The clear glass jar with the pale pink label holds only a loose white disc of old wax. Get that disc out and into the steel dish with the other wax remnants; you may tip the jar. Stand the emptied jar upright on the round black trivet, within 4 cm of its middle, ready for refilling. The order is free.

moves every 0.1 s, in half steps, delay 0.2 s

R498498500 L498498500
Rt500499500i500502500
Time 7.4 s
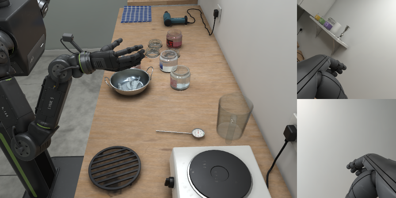C539 R484583414575486565564490424081t513490603i518589604m503590605r489590602l476588586e399656389 L492568530594510467466511407081t513510603i518411604m503411605r489410602l476412586e405550583

Rt500493497i500508496m500505498r500502499
Rt498486492i500515491m500512493r500508496l500504497
Rt499483489i500518488m500516490r500515490l499508494
Rt498486489i500515489m500515489r500516489l498514487
Ri500511491m500510492r500510492l498515485
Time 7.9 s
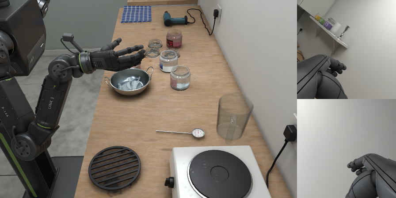C539 R484583414575486565564490424081t512480598i518597601m503597601r489595600l477589585e399656389 L492567530594510467466511407081t513510603i518411604m503411605r489410602l476412586e405550583

Ri500508492r500508494
Rt500499499i500506494m500502498
Rt502499499i500504495l499503496
R503508508498500500500i501503496
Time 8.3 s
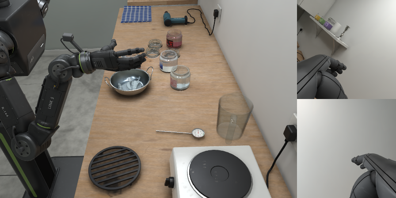C539 R484583414575486565564490424081t510469590i517609593m503610592r489609589l475603573e399656389 L492567530594510467466511407081t513510603i518411604m503411605r489410602l476412586e405550583

R512522525496498504500i501503496
R523540546493494509500i500503496
R535556568489492511500t501500500i500502497
R542568583487490513500i500502497
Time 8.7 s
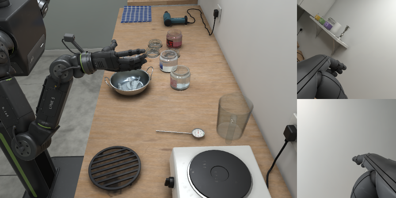C539 R486586416574488566565490425081t512469589i518610592m503610591r489611588l475603572e399657391 L492567530594510467466511407081t513510603i518411604m503411605r489410602l476412586e405550583

R546574589485490515500i500502497
R549576591483490517500i500502497l499502497e521504535
R549576591481490517500i500502497e524500532
R549578591481488517500i500502497e528498532
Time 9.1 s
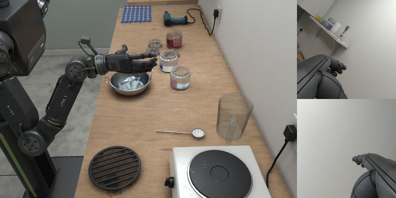C539 R494598431571499570570490429081t513469589i517610592m503610591r489611588l475603572e401659398 L492567530594510467466511407081t513510603i518411604m503411605r489410602l476412586e405550583

R549578591481488519500i501503496e530496534
R549580591481488519500i501503496e534492534
R549578591479488522500i501503496
R548580589479486522500i500502497
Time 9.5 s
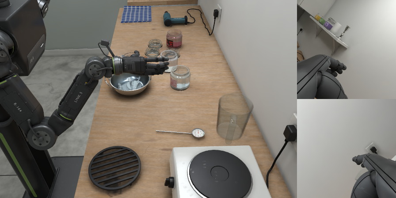C539 R503612447565515574576490435081t513469589i518610592m503610591r489611588l475604572e407658404 L492567530594510467466511407081t513510603i518411604m503411605r489410602l476412586e405550583

R548580587478486524500i500502497e555470514
R546582587476484524500i500502497e563462508
R546582583474484526500i500502497e572448501
R544578579474484526500i500502497e573444507
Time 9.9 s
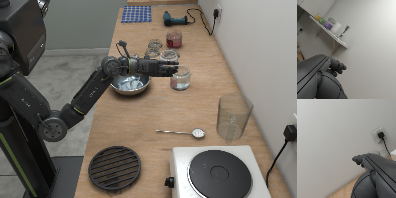C539 R512627464556532576582493443081t513469589i518610592m503610591r489611588l474604572e415654408 L492567530594510467466511407081t513510603i518411604m503411605r489410602l476412586e405550583

R541574569476486524500i500502497e569442511 L496498498
R534566560481488519500i500502497e554454524
R527556548487492515500i500502496e536468533
R521546537491494511500e523480536
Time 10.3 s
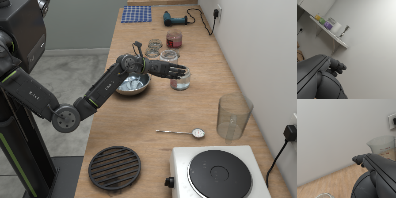C539 R520642478543551575588497452081t513469589i517610592m503610591r489611588l474604571e427645411 L492568530594510467466511407081t513510603i518411604m503411605r489410602l476412586e404550583

R514538529e514490531
R509526517i500499500
hold
hold
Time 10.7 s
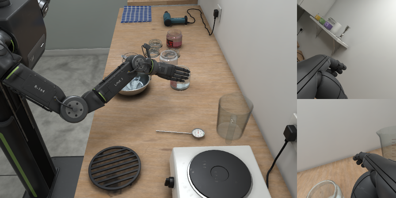C539 R523651485537557574589500455081t513469589i518612589m503610591r489611588l474604571e430643416 L492568530594510467466511407081t513510603i518411604m503411605r489410602l476412586e404550583

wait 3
R496498498
R496496496
hold
hold
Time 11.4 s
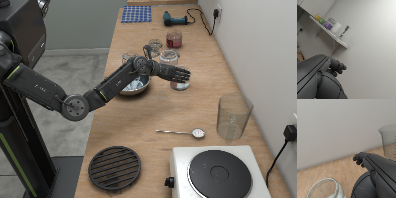C539 R524652486537557573589500455081t513469589i517610590m503610591r489611588l474604571e430643416 L492567530594510467466511407081t513510603i518411604m503411605r489410602l476412586e404550583

hold
R503512510t500502502i500496503m500497502r500496503l501498503
R510526521498500500500t500504504i500497502m500499501r500495504
R517542537t500513508i500492505m500496502
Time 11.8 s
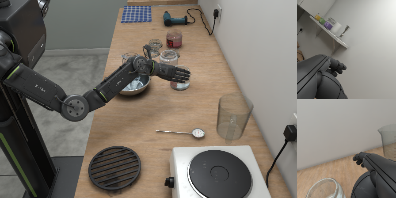C539 R524652486537557573589500455081t513469590i517609591m503610591r489611588l474604571e430643417 L492567530594510467466511407081t513510603i518411604m503411605r489410602l476412586e404550583

R523550544t500503503i500498502m500497503
R524550548t500509505i500494504m500496502
R521548545t500495496i500501499m500499501e516474557
R517542539t500502501i500497502m500498501e519468547
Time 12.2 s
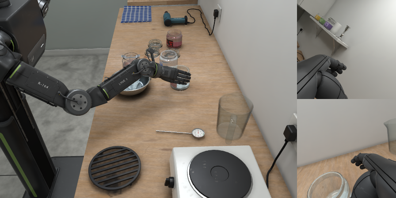C539 R528661494536558573590500455081t513477596i517604595m503606594r489606592l475602574e431641426 L492568530594510467466511407081t513510603i518411604m503411605r489410602l476412586e404550583

R514534531t500495497i500503498m500501500e519466541
R510524523e517470537
R507516516m500501500e512474531
R505508508e508482522
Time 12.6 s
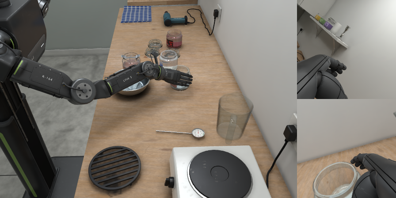C539 R531668500537558573589500455081t513475594i517604594m503606595r489606592l475602574e434636433 L492567530594510467466511407081t513510603i518411604m503411605r489410602l476412586e404550583

Re505490512
hold
hold
hold
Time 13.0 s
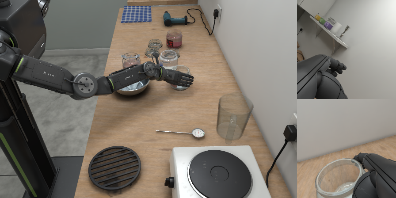C539 R532669502537558573589500455081t513473593i517605593m503606595r489606592l475602574e435635435 L492568530594510467466511407081t513510603i518411604m503411605r489410602l476412586e404550583

Rt500502501i500498501m500497502r500497502l501498502
Rt500504503i500496503m500495504r500495504l501496504
Rm500495504r500495504l501496504
Ri500497503m500495504r500495504l501496504
Rt500502501i500496503m500494503r500494504l500496504
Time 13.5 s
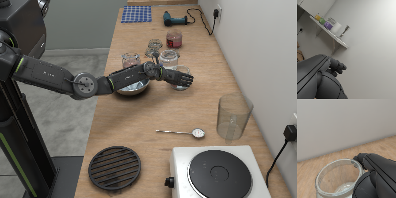C539 R532669502537558573589500455081t513476596i517602596m503602598r489602595l476599577e435635435 L492567530594510467466511407081t513510603i518411604m503411605r489410602l476412586e404550583

Rt500502501i500495503m500494503r500494504l500496504
Rt500503502i500494504m500494503r500493504l500495504
Rt500503502m500496503r500493503
Rt500503502i500496503m500496503r500493502l500494504
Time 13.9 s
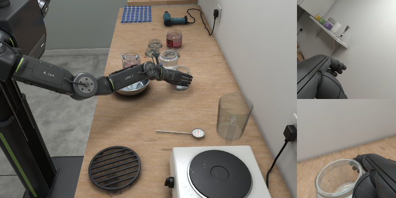C539 R532669502537558573589500455081t513480597i517597600m503595602r490595600l476594582e435635435 L492567530594510467466511407081t513510603i518411604m503411605r489410602l476412586e404550583

Rt500503502i500499501m500501500r500494501l500494504
Rt500504502m500501499
Rt500504503r500499501
Rt500505503l500498501
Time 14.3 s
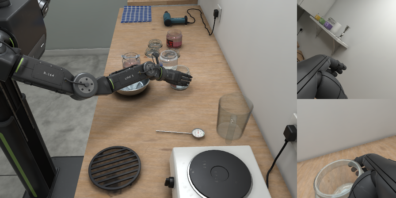C539 R532669501537558573589500455081t513484600i517595601m503594604r489589602l476587586e435635435 L492567530594510467466511407081t513510603i518411604m503411605r489410602l476412586e404550583

Ri500497501m500499500r500499500l500499500
Rt500519504i500487505m500494502r500497501
Rt500530504i500481506m500491502r500495501
Rr500494501
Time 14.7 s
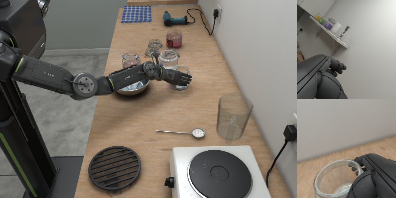C539 R532669501537558573589500455081t513486602i518594602m503592603r489590602l477585587e435635435 L492567530594510467466511407081t513510603i518411604m503411605r489410602l476412586e404550583

Rt500529503i499480505m500491501r500494501l500499501
Rt501531503
Rt501532503i498481505r501494501
Rt501534503i498481505
hold
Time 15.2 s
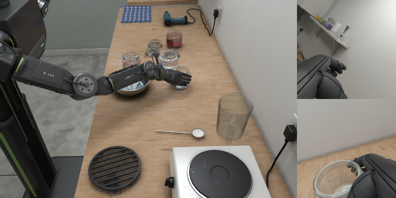C539 R532669501537558573589499455081t513488602i518592603m503590604r489588602l476585587e435635435 L492567530594510467466511407081t513510603i518411604m503411605r489410602l476412586e404550583

Rt500536502i498478505m500490501r501493501
R498492498e502488504 L498490496e504492498
R498478498t500538501i498476505e502474504 L498476496e504478498
R498458498t500539501m501488501r501492502e502458504 L498458496e502462498
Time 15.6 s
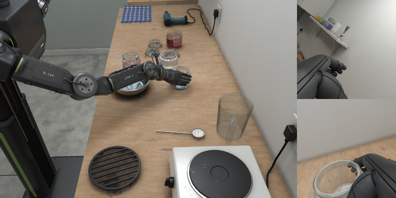C539 R532669501537558573589499455081t514489603i518592603m503591604r489588602l476584588e435634435 L492567530594510467466511407081t513510603i518411604m503411605r489410602l476412586e404550583

R496440498e502448500 L496442496e500450500
R494432496t500540501i499474506m501486502r502490502e502444498 L494436496e500446500
R494434496t500541500i499473506e502442500 L494438498e500446500
R496438498t499543500i499472506e502442504 L496442498e502446498
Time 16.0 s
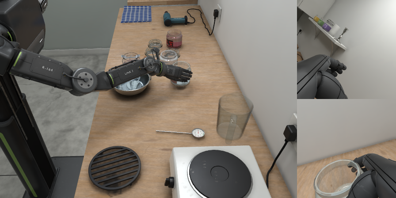C539 R532660502537558573589500455081t514490603i518593602m503592604r489589602l476584588e435627435 L492559530594510467466511407081t513510603i518411604m503411605r489410602l476412586e404542583

R498442498e502442504 L498446498e504448498
R498442498t500545499i498471506m502485502e502444504 L500446498e504448498
R498446498t500546498i498470505m502485501e502444504 L498446496e504448498
R496448498t500547498m502484501r502489502e500446504 L496448496e504450498
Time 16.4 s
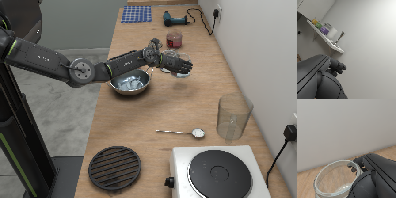C539 R532650502537558573589500455081t513490603i518593603m503591604r489589602l476584588e435617434 L492549530594510467466511407081t513510603i518411604m503411605r489410602l476412586e404532583

R496456498t500548497i498469505e501446508 L496458496e506452498
R496472496e499460510 L496474496e508466499
Re501478508
Rt502549497m501484501
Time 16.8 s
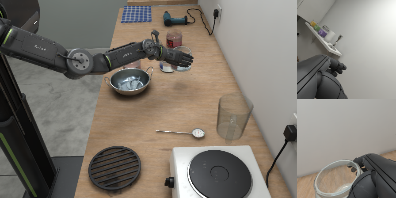C539 R532643502537558573589500455081t512490603i518592603m503591604r489589602l476584588e435609435 L492541530594510467466511407081t513510603i518411604m503411605r489410602l476412586e404524583

hold
hold
hold
R484488495506502506500e503500486
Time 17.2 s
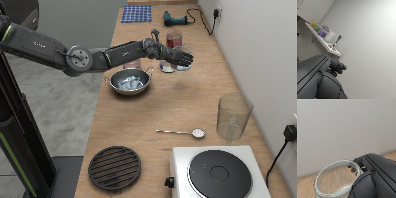C539 R532643502537558573589500455081t512490603i518592603m503591604r489588602l476584588e435608435 L492541530594510467466511407081t513510603i518411604m503411605r489410602l476412586e405524583

R472484494511504513500e504504470
R457486493516504525500e503508460
R451490493518504533500e499510462
R443494494521502537500e495514462
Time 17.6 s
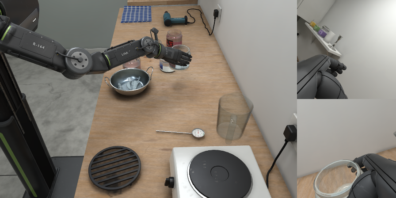C539 R529641501534556575588508453081t512490603i518592603m503591604r489588602l476584588e435609431 L492541530594510467466511407081t513510603i518411604m503411605r489410602l476412586e405523583

R439494494523502536500
R435494493523502536500
R433492491523502538500
R431492491523504538500t503548497i497471505r502488502
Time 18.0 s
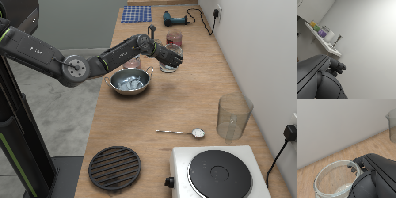C539 R519640501524553582582533454081t512490603i518592603m503591604r489588602l476584588e433613424 L492541530594510466465511407081t513510603i518411604m503411605r489410602l476412586e404524583

R429494491523504538500
R431496491523504538500
R431498493523502538500e480520475
R431500493523502538500e480518473
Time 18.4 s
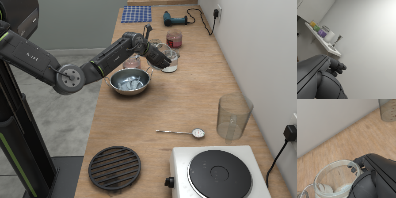C539 R507639500515545588571557458081t514490603i517592603m503591604r489588602l476584588e429618419 L492541530594510466465511407081t513510603i518411604m503411605r489410602l476412586e404524583

R431502493523504538500e482514469
R431506491523504538500t500548497m502484501e483510465
R433508491523504536500e482512467
R439508492520502533500
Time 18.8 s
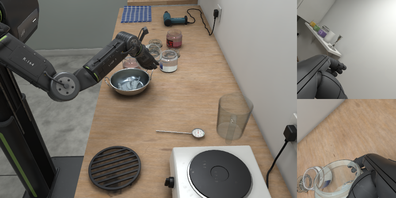C539 R495640499508535593554577466081t514490603i517593603m503591604r489588602l476584588e425621413 L492541530594510466465511407081t513510603i518411604m503411605r489410602l476412586e404524583

R445508494518502531500t498547497i498470505
R456506495516502525500
R466504496513500519500
R480502497509500511500
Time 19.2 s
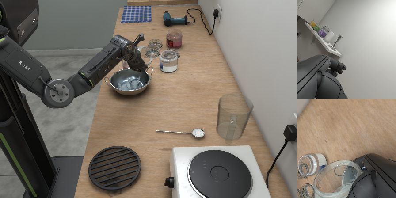C539 R485641498505526596538589474081t513490603i517592603m503591604r489588602l476584588e421624410 L492541530594510467466511407081t513510603i518411604m503411605r489410602l476412586e405524583

R490500497
hold
hold
R486502497505500510500
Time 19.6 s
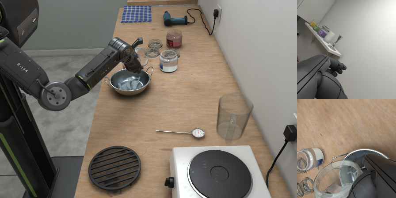C539 R483642498504522597533592478081t512490603i517592603m503591604r489588602l476584588e419625409 L492541530594510467466511407081t513510603i518411604m503411605r489410602l476412586e405524583

R476506496510500521500
R466510494516502531500
R461510493521504537500
R462510495523506538500
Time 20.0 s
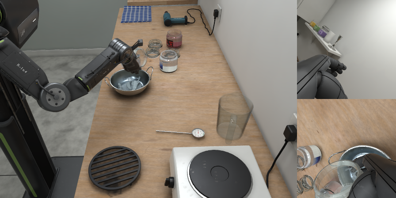C539 R480643498502518598524595482081t512490603i518592603m503591604r489588602l476584588e418626409 L492541530594510467466511407081t513510603i518411604m503411605r489410602l476412586e405524583

R468510494523504540500
R476510496523504540500
R484512497525504540500e496502496
R490512499525506540500e504496494
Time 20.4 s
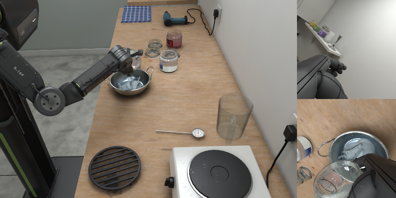C539 R474644497502505600499600495081t512490603i518592603m503591604r489588602l476584588e413629409 L492541530594510467466511407081t513510603i518411604m503411605r489410602l476412586e405524583

R496510496523506538500t502547498i497471505m502484501r502487502
R496510496523504538500e504498506
R496510498523504538500e506496504 L496498498
R496510498523504540500e510496503
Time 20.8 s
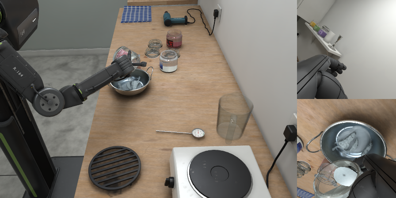C539 R473646497506491599476596510081t513490603i517592603m503591605r489588602l476584588e413629408 L492541530594510467466511407081t513510603i518411604m503411605r489410602l476412586e405524583

R498510498523504540500e510494501
R498510498523504540500e510494505
R498510498525506538500e508494505
R498510498523506538500e507496510
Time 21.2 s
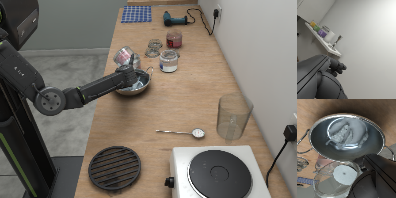C539 R473648497513479597453585525081t514489603i517592603m503590605r489587603l476584588e415628409 L492541530594510467466511407081t513510603i518411604m503411605r489410602l476412586e404524583

R496510498523506538500e509496509
R496510498523504538500e513494509
R496510498523504538500t498548498i497472505m502485501r503489502e515492509
R498508498521504537500e513494511
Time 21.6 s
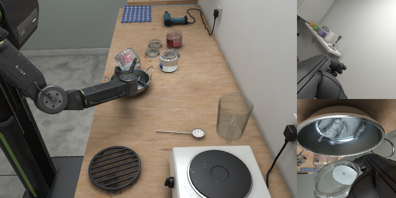C539 R474650497522469593436567538081t515489603i517592603m503590605r489587603l476584588e416627410 L492541530594510467466511407081t513510603i518411604m503411605r489410602l476412586e404524583

R498506498520504533500e507498516
R498504498516504527500t497548498r502490502
R498504498514502523500
R498504498511502517500
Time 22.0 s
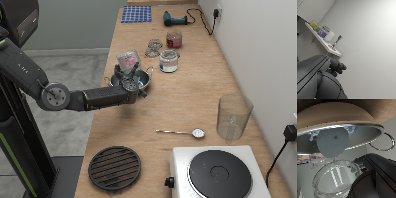C539 R474652497532464588425547547081t514489603i517592603m503590605r490587603l476584588e417627412 L492541530594510467466511407081t513510603i518411604m503411605r489410602l476412586e404524583

R496502498509502513500
hold
hold
hold
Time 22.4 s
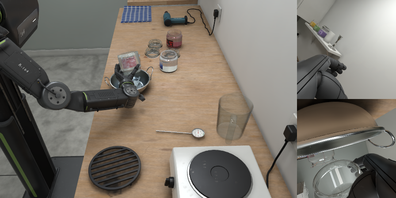C539 R474652497536462585422537550081t513489603i517592603m504590605r490587603l476584588e416628414 L492541530594510467466511407081t513510603i518411604m503411605r489410602l476412586e404524583

hold
R501492488502504494500
R504486476501510486500
R507482459500516478500
R508482449500522472500
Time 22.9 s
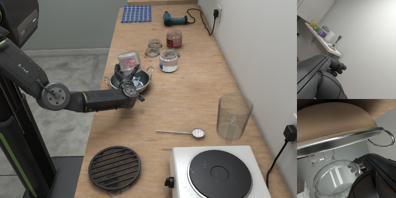C539 R475652495537461584424539552081t513489603i517592603m504590605r490587603l476584588e415628412 L492541531594510467466511407081t513510603i518411604m503411605r489410602l476412586e404524583

R510484439500524466500
R511484435499526462500
R509486431495524460500
R509488431493524460500
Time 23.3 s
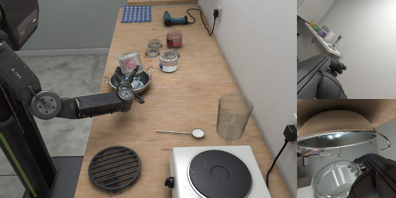C539 R477649485540454579441553561081t512489603i517592603m504590605r490587603l476584588e409630403 L492541530594510466465511407081t513510603i518411604m503411605r489410602l476412586e404524583

R505492429491524463500
R503496430491524461500
R501500430489522461500
R501502428485522461500
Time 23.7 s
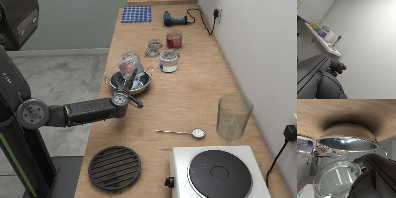C539 R478647473540449576465568564081t512489603i517591603m504590605r490587603l476584588e402631395 L492541530594510466465511407081t513510603i518411604m503411605r489410602l476412586e404524583

R499502428483520463500
R497502428483520463500
R495502430481518461500
R495502430479516461500
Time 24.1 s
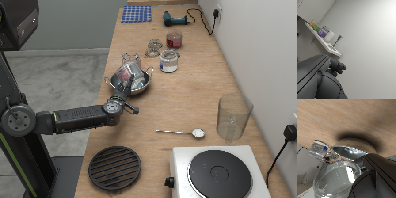C539 R478648460537448577490580559081t512489603i517591603m504590605r490587603l476584588e395631388 L492541530594510466465511407081t513510603i518411604m503411605r489410602l476412586e404524583

R493502430477516464500t501547498i498473505m501485501r502489502e467488464
R491502430475514464500
R489502431475514464500
R489500433473512464500
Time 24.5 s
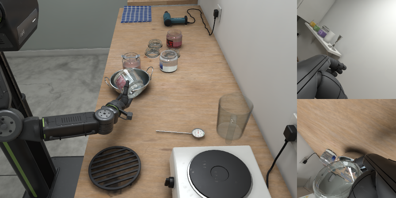C539 R477649448533451580515587547081t511490603i518592603m503590605r489588603l476584588e388629382 L492541530594510466466511407081t513510603i518411604m503411605r489410602l476412586e405524583

R489500433473512466500t502547498r502488502
R489500435472510466500
R487500435472508466500
R487500437470508466500
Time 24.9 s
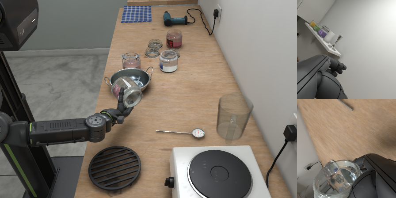C539 R476650436530459586537588530081t512490603i518592603m503590605r489588603l476584588e382627377 L492541530594510467466511407081t513510603i518411604m503411605r489410602l476412586e405524583

R487500437470508468500
R486498439468506468500
R486498439468504468500
R486498439466504468500
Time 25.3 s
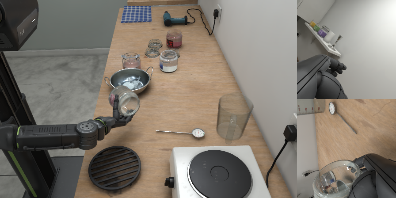C539 R474650424526471592555583511081t513490603i518592603m503590605r489588603l476584588e376625373 L492541530594510467466511407081t513510603i518411604m503411605r489410602l476412586e405524583

R486498441466502470500
R486498443464502471500
R488498443464500471500
R488498445464500472500t503547499i497473505
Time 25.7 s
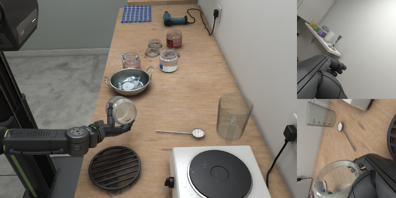C539 R471651414524487596570571492081t512489603i518592603m503590605r489588603l476584588e371622370 L492541530594510467466511407081t513510603i518411604m503411605r489410602l476412586e405524583

R486498447464498472500
R486498449464498472500
R486498449462498475500
R488498449462496475500
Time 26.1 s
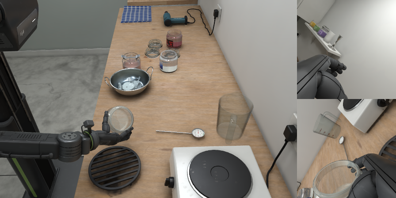C539 R469651404522506597581555478081t513489603i517591603m503590605r489587603l476584588e367620367 L492541530594510467466511407081t513510603i518411604m503411605r489410602l476412586e405524583

R490496451462496475500e487484485
R490498451462494475500e487486487
R491498453460494477500e487486489
R489498455460494479500
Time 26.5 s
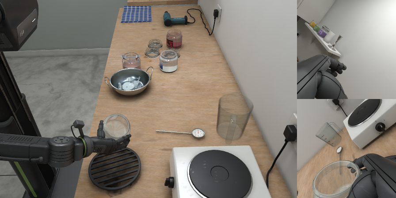C539 R468652395523525594588535469081t513489603i517591603m503589605r489587604l476584588e364617365 L492541530594510467466511407081t513510603i518411604m503411605r489410602l476412586e405524583

R491496457460492479500
R491498459462492479500
R493498462465492480500
R494504466467494482500
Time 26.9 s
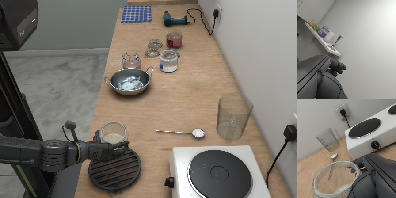C539 R466653386523545586593515467081t513489603i517591603m503589605r489586604l476584588e361615364 L492541530594510467466511407081t513510603i518411604m503411605r489410602l476412586e405524583

R496518474473494486500
R497536482481496489500
R497546490490496495500t500548498i497475504m502487500r502491501
R498548498
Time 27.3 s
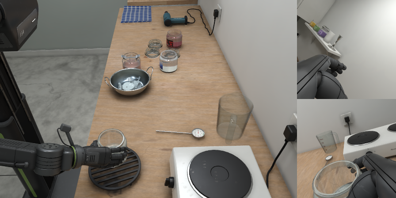C539 R466656381525557578595501469081t514489603i517591603m503589605r489586604l476584588e361617366 L492541530594510467466511407081t513510603i518411604m503411605r489410602l476412586e405524583

R498538500
R498528502
R496514502t500547498i498473505m502485501r502488502
hold
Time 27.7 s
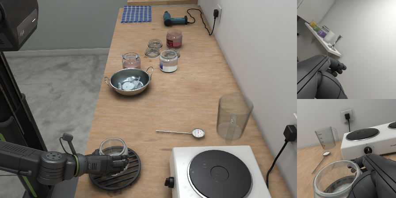C539 R466664380524558578596499470081t514490603i517592603m503590605r489587603l476584588e363621369 L492541530594510467466511407081t513510603i518411604m503411605r489410602l476412586e405524583

hold
R498504500
R498504500500500502500
Rt498536502i497480505m501489501r502491502
Rt499512502i499493502m500496500r501497501
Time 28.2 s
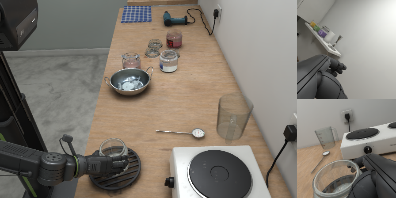C539 R466664380525558577595498470081t514490603i518592603m504590605r490587603l476584588e363621370 L492541530594510467466511407081t513510603i518411604m503411605r489410602l476412586e405524583

Rt499500500i500501500m500501500r500501500
R498502500t500499500i499502499m500502499r500502499l500502499
R498498500i499502499m500502499r500502499l500503498
Rt499500500i499502498m500503498r500503498l500503498
R496496500t500498499i499506496m500506497r500506497l500505496
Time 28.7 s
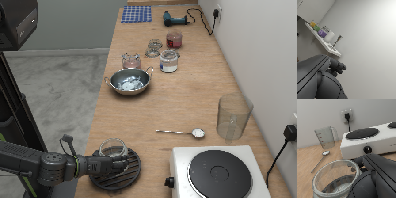C539 R466664380525558577595499470081t514486602i519594602m504592604r490589603l476586587e363621369 L492541530594510467466511407081t513510603i518411604m503411605r489410602l476412586e405524583

R493488490t499491494i498511491m500511493r500508495l499512491
R490478479t500485490i498516485m500512492r500515490l499513489
R485460461t498485488i499514487m500512491r500516489l498512489
R480444445t500492492i500507494m500508493r500512491l499507492
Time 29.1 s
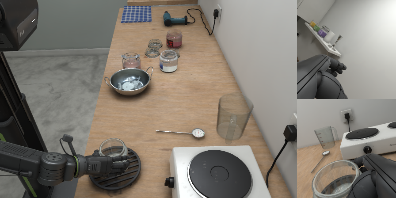C539 R465663379525559577595499470081t514480599i518601598m504600599r490596599l476595580e362620368 L492541530594510467466511407081t513510603i518411604m503411605r489410602l476412586e405524583

R477432437t500497496i501501500r500506495l499505495
R477428437
R480430443e486458469
R482434451
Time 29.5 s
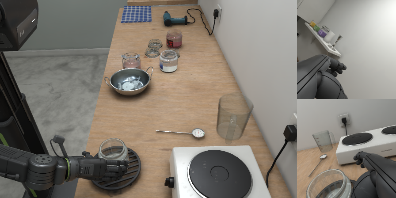C539 R462654369525559577595499470081t513469589i518611589m504610591r490610588l474605570e359614364 L492541530594510467466511407081t513510603i518411604m503411605r489410602l476412586e405524583

R487444461
R490454471
R493472482
hold
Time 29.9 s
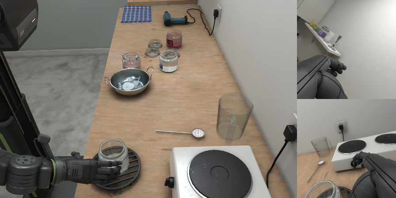C539 R460643361525559577595499470081t513468589i518610589m504610591r490611588l474605570e358608359 L492541530594510467466511407081t513510603i518411604m503411605r489410602l476412586e405524583

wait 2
R498498502
hold
R498498504
hold
R498498504
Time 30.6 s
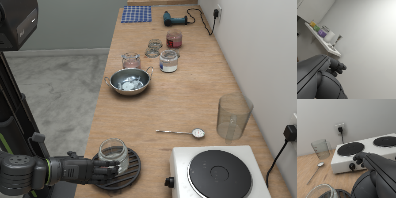C539 R459640359524558577595499470081t513468589i518610589m504610591r490611588l474605570e357608359 L492541530594510467466511407081t513510603i518411604m503411605r489410602l476412586e405524583

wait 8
R496498502
hold
hold
R498498502
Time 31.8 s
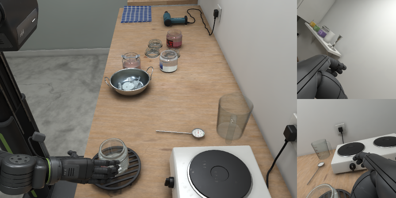C539 R459640360524558577595499470081t513468589i518610589m504610591r490611588l474605570e357608359 L492541530594510467466511407081t513510603i518411604m503411605r489410602l476412586e405524583

hold
hold
hold
hold
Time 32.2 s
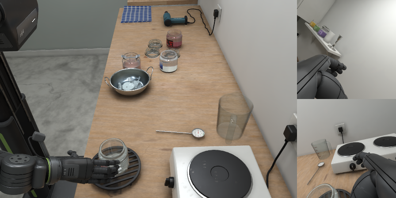C539 R459640360524558577595499470081t513468589i518610589m504610591r490611588l474605570e357608359 L492541530594510467466511407081t513510603i518411604m503411605r489410602l476412586e405524583

done
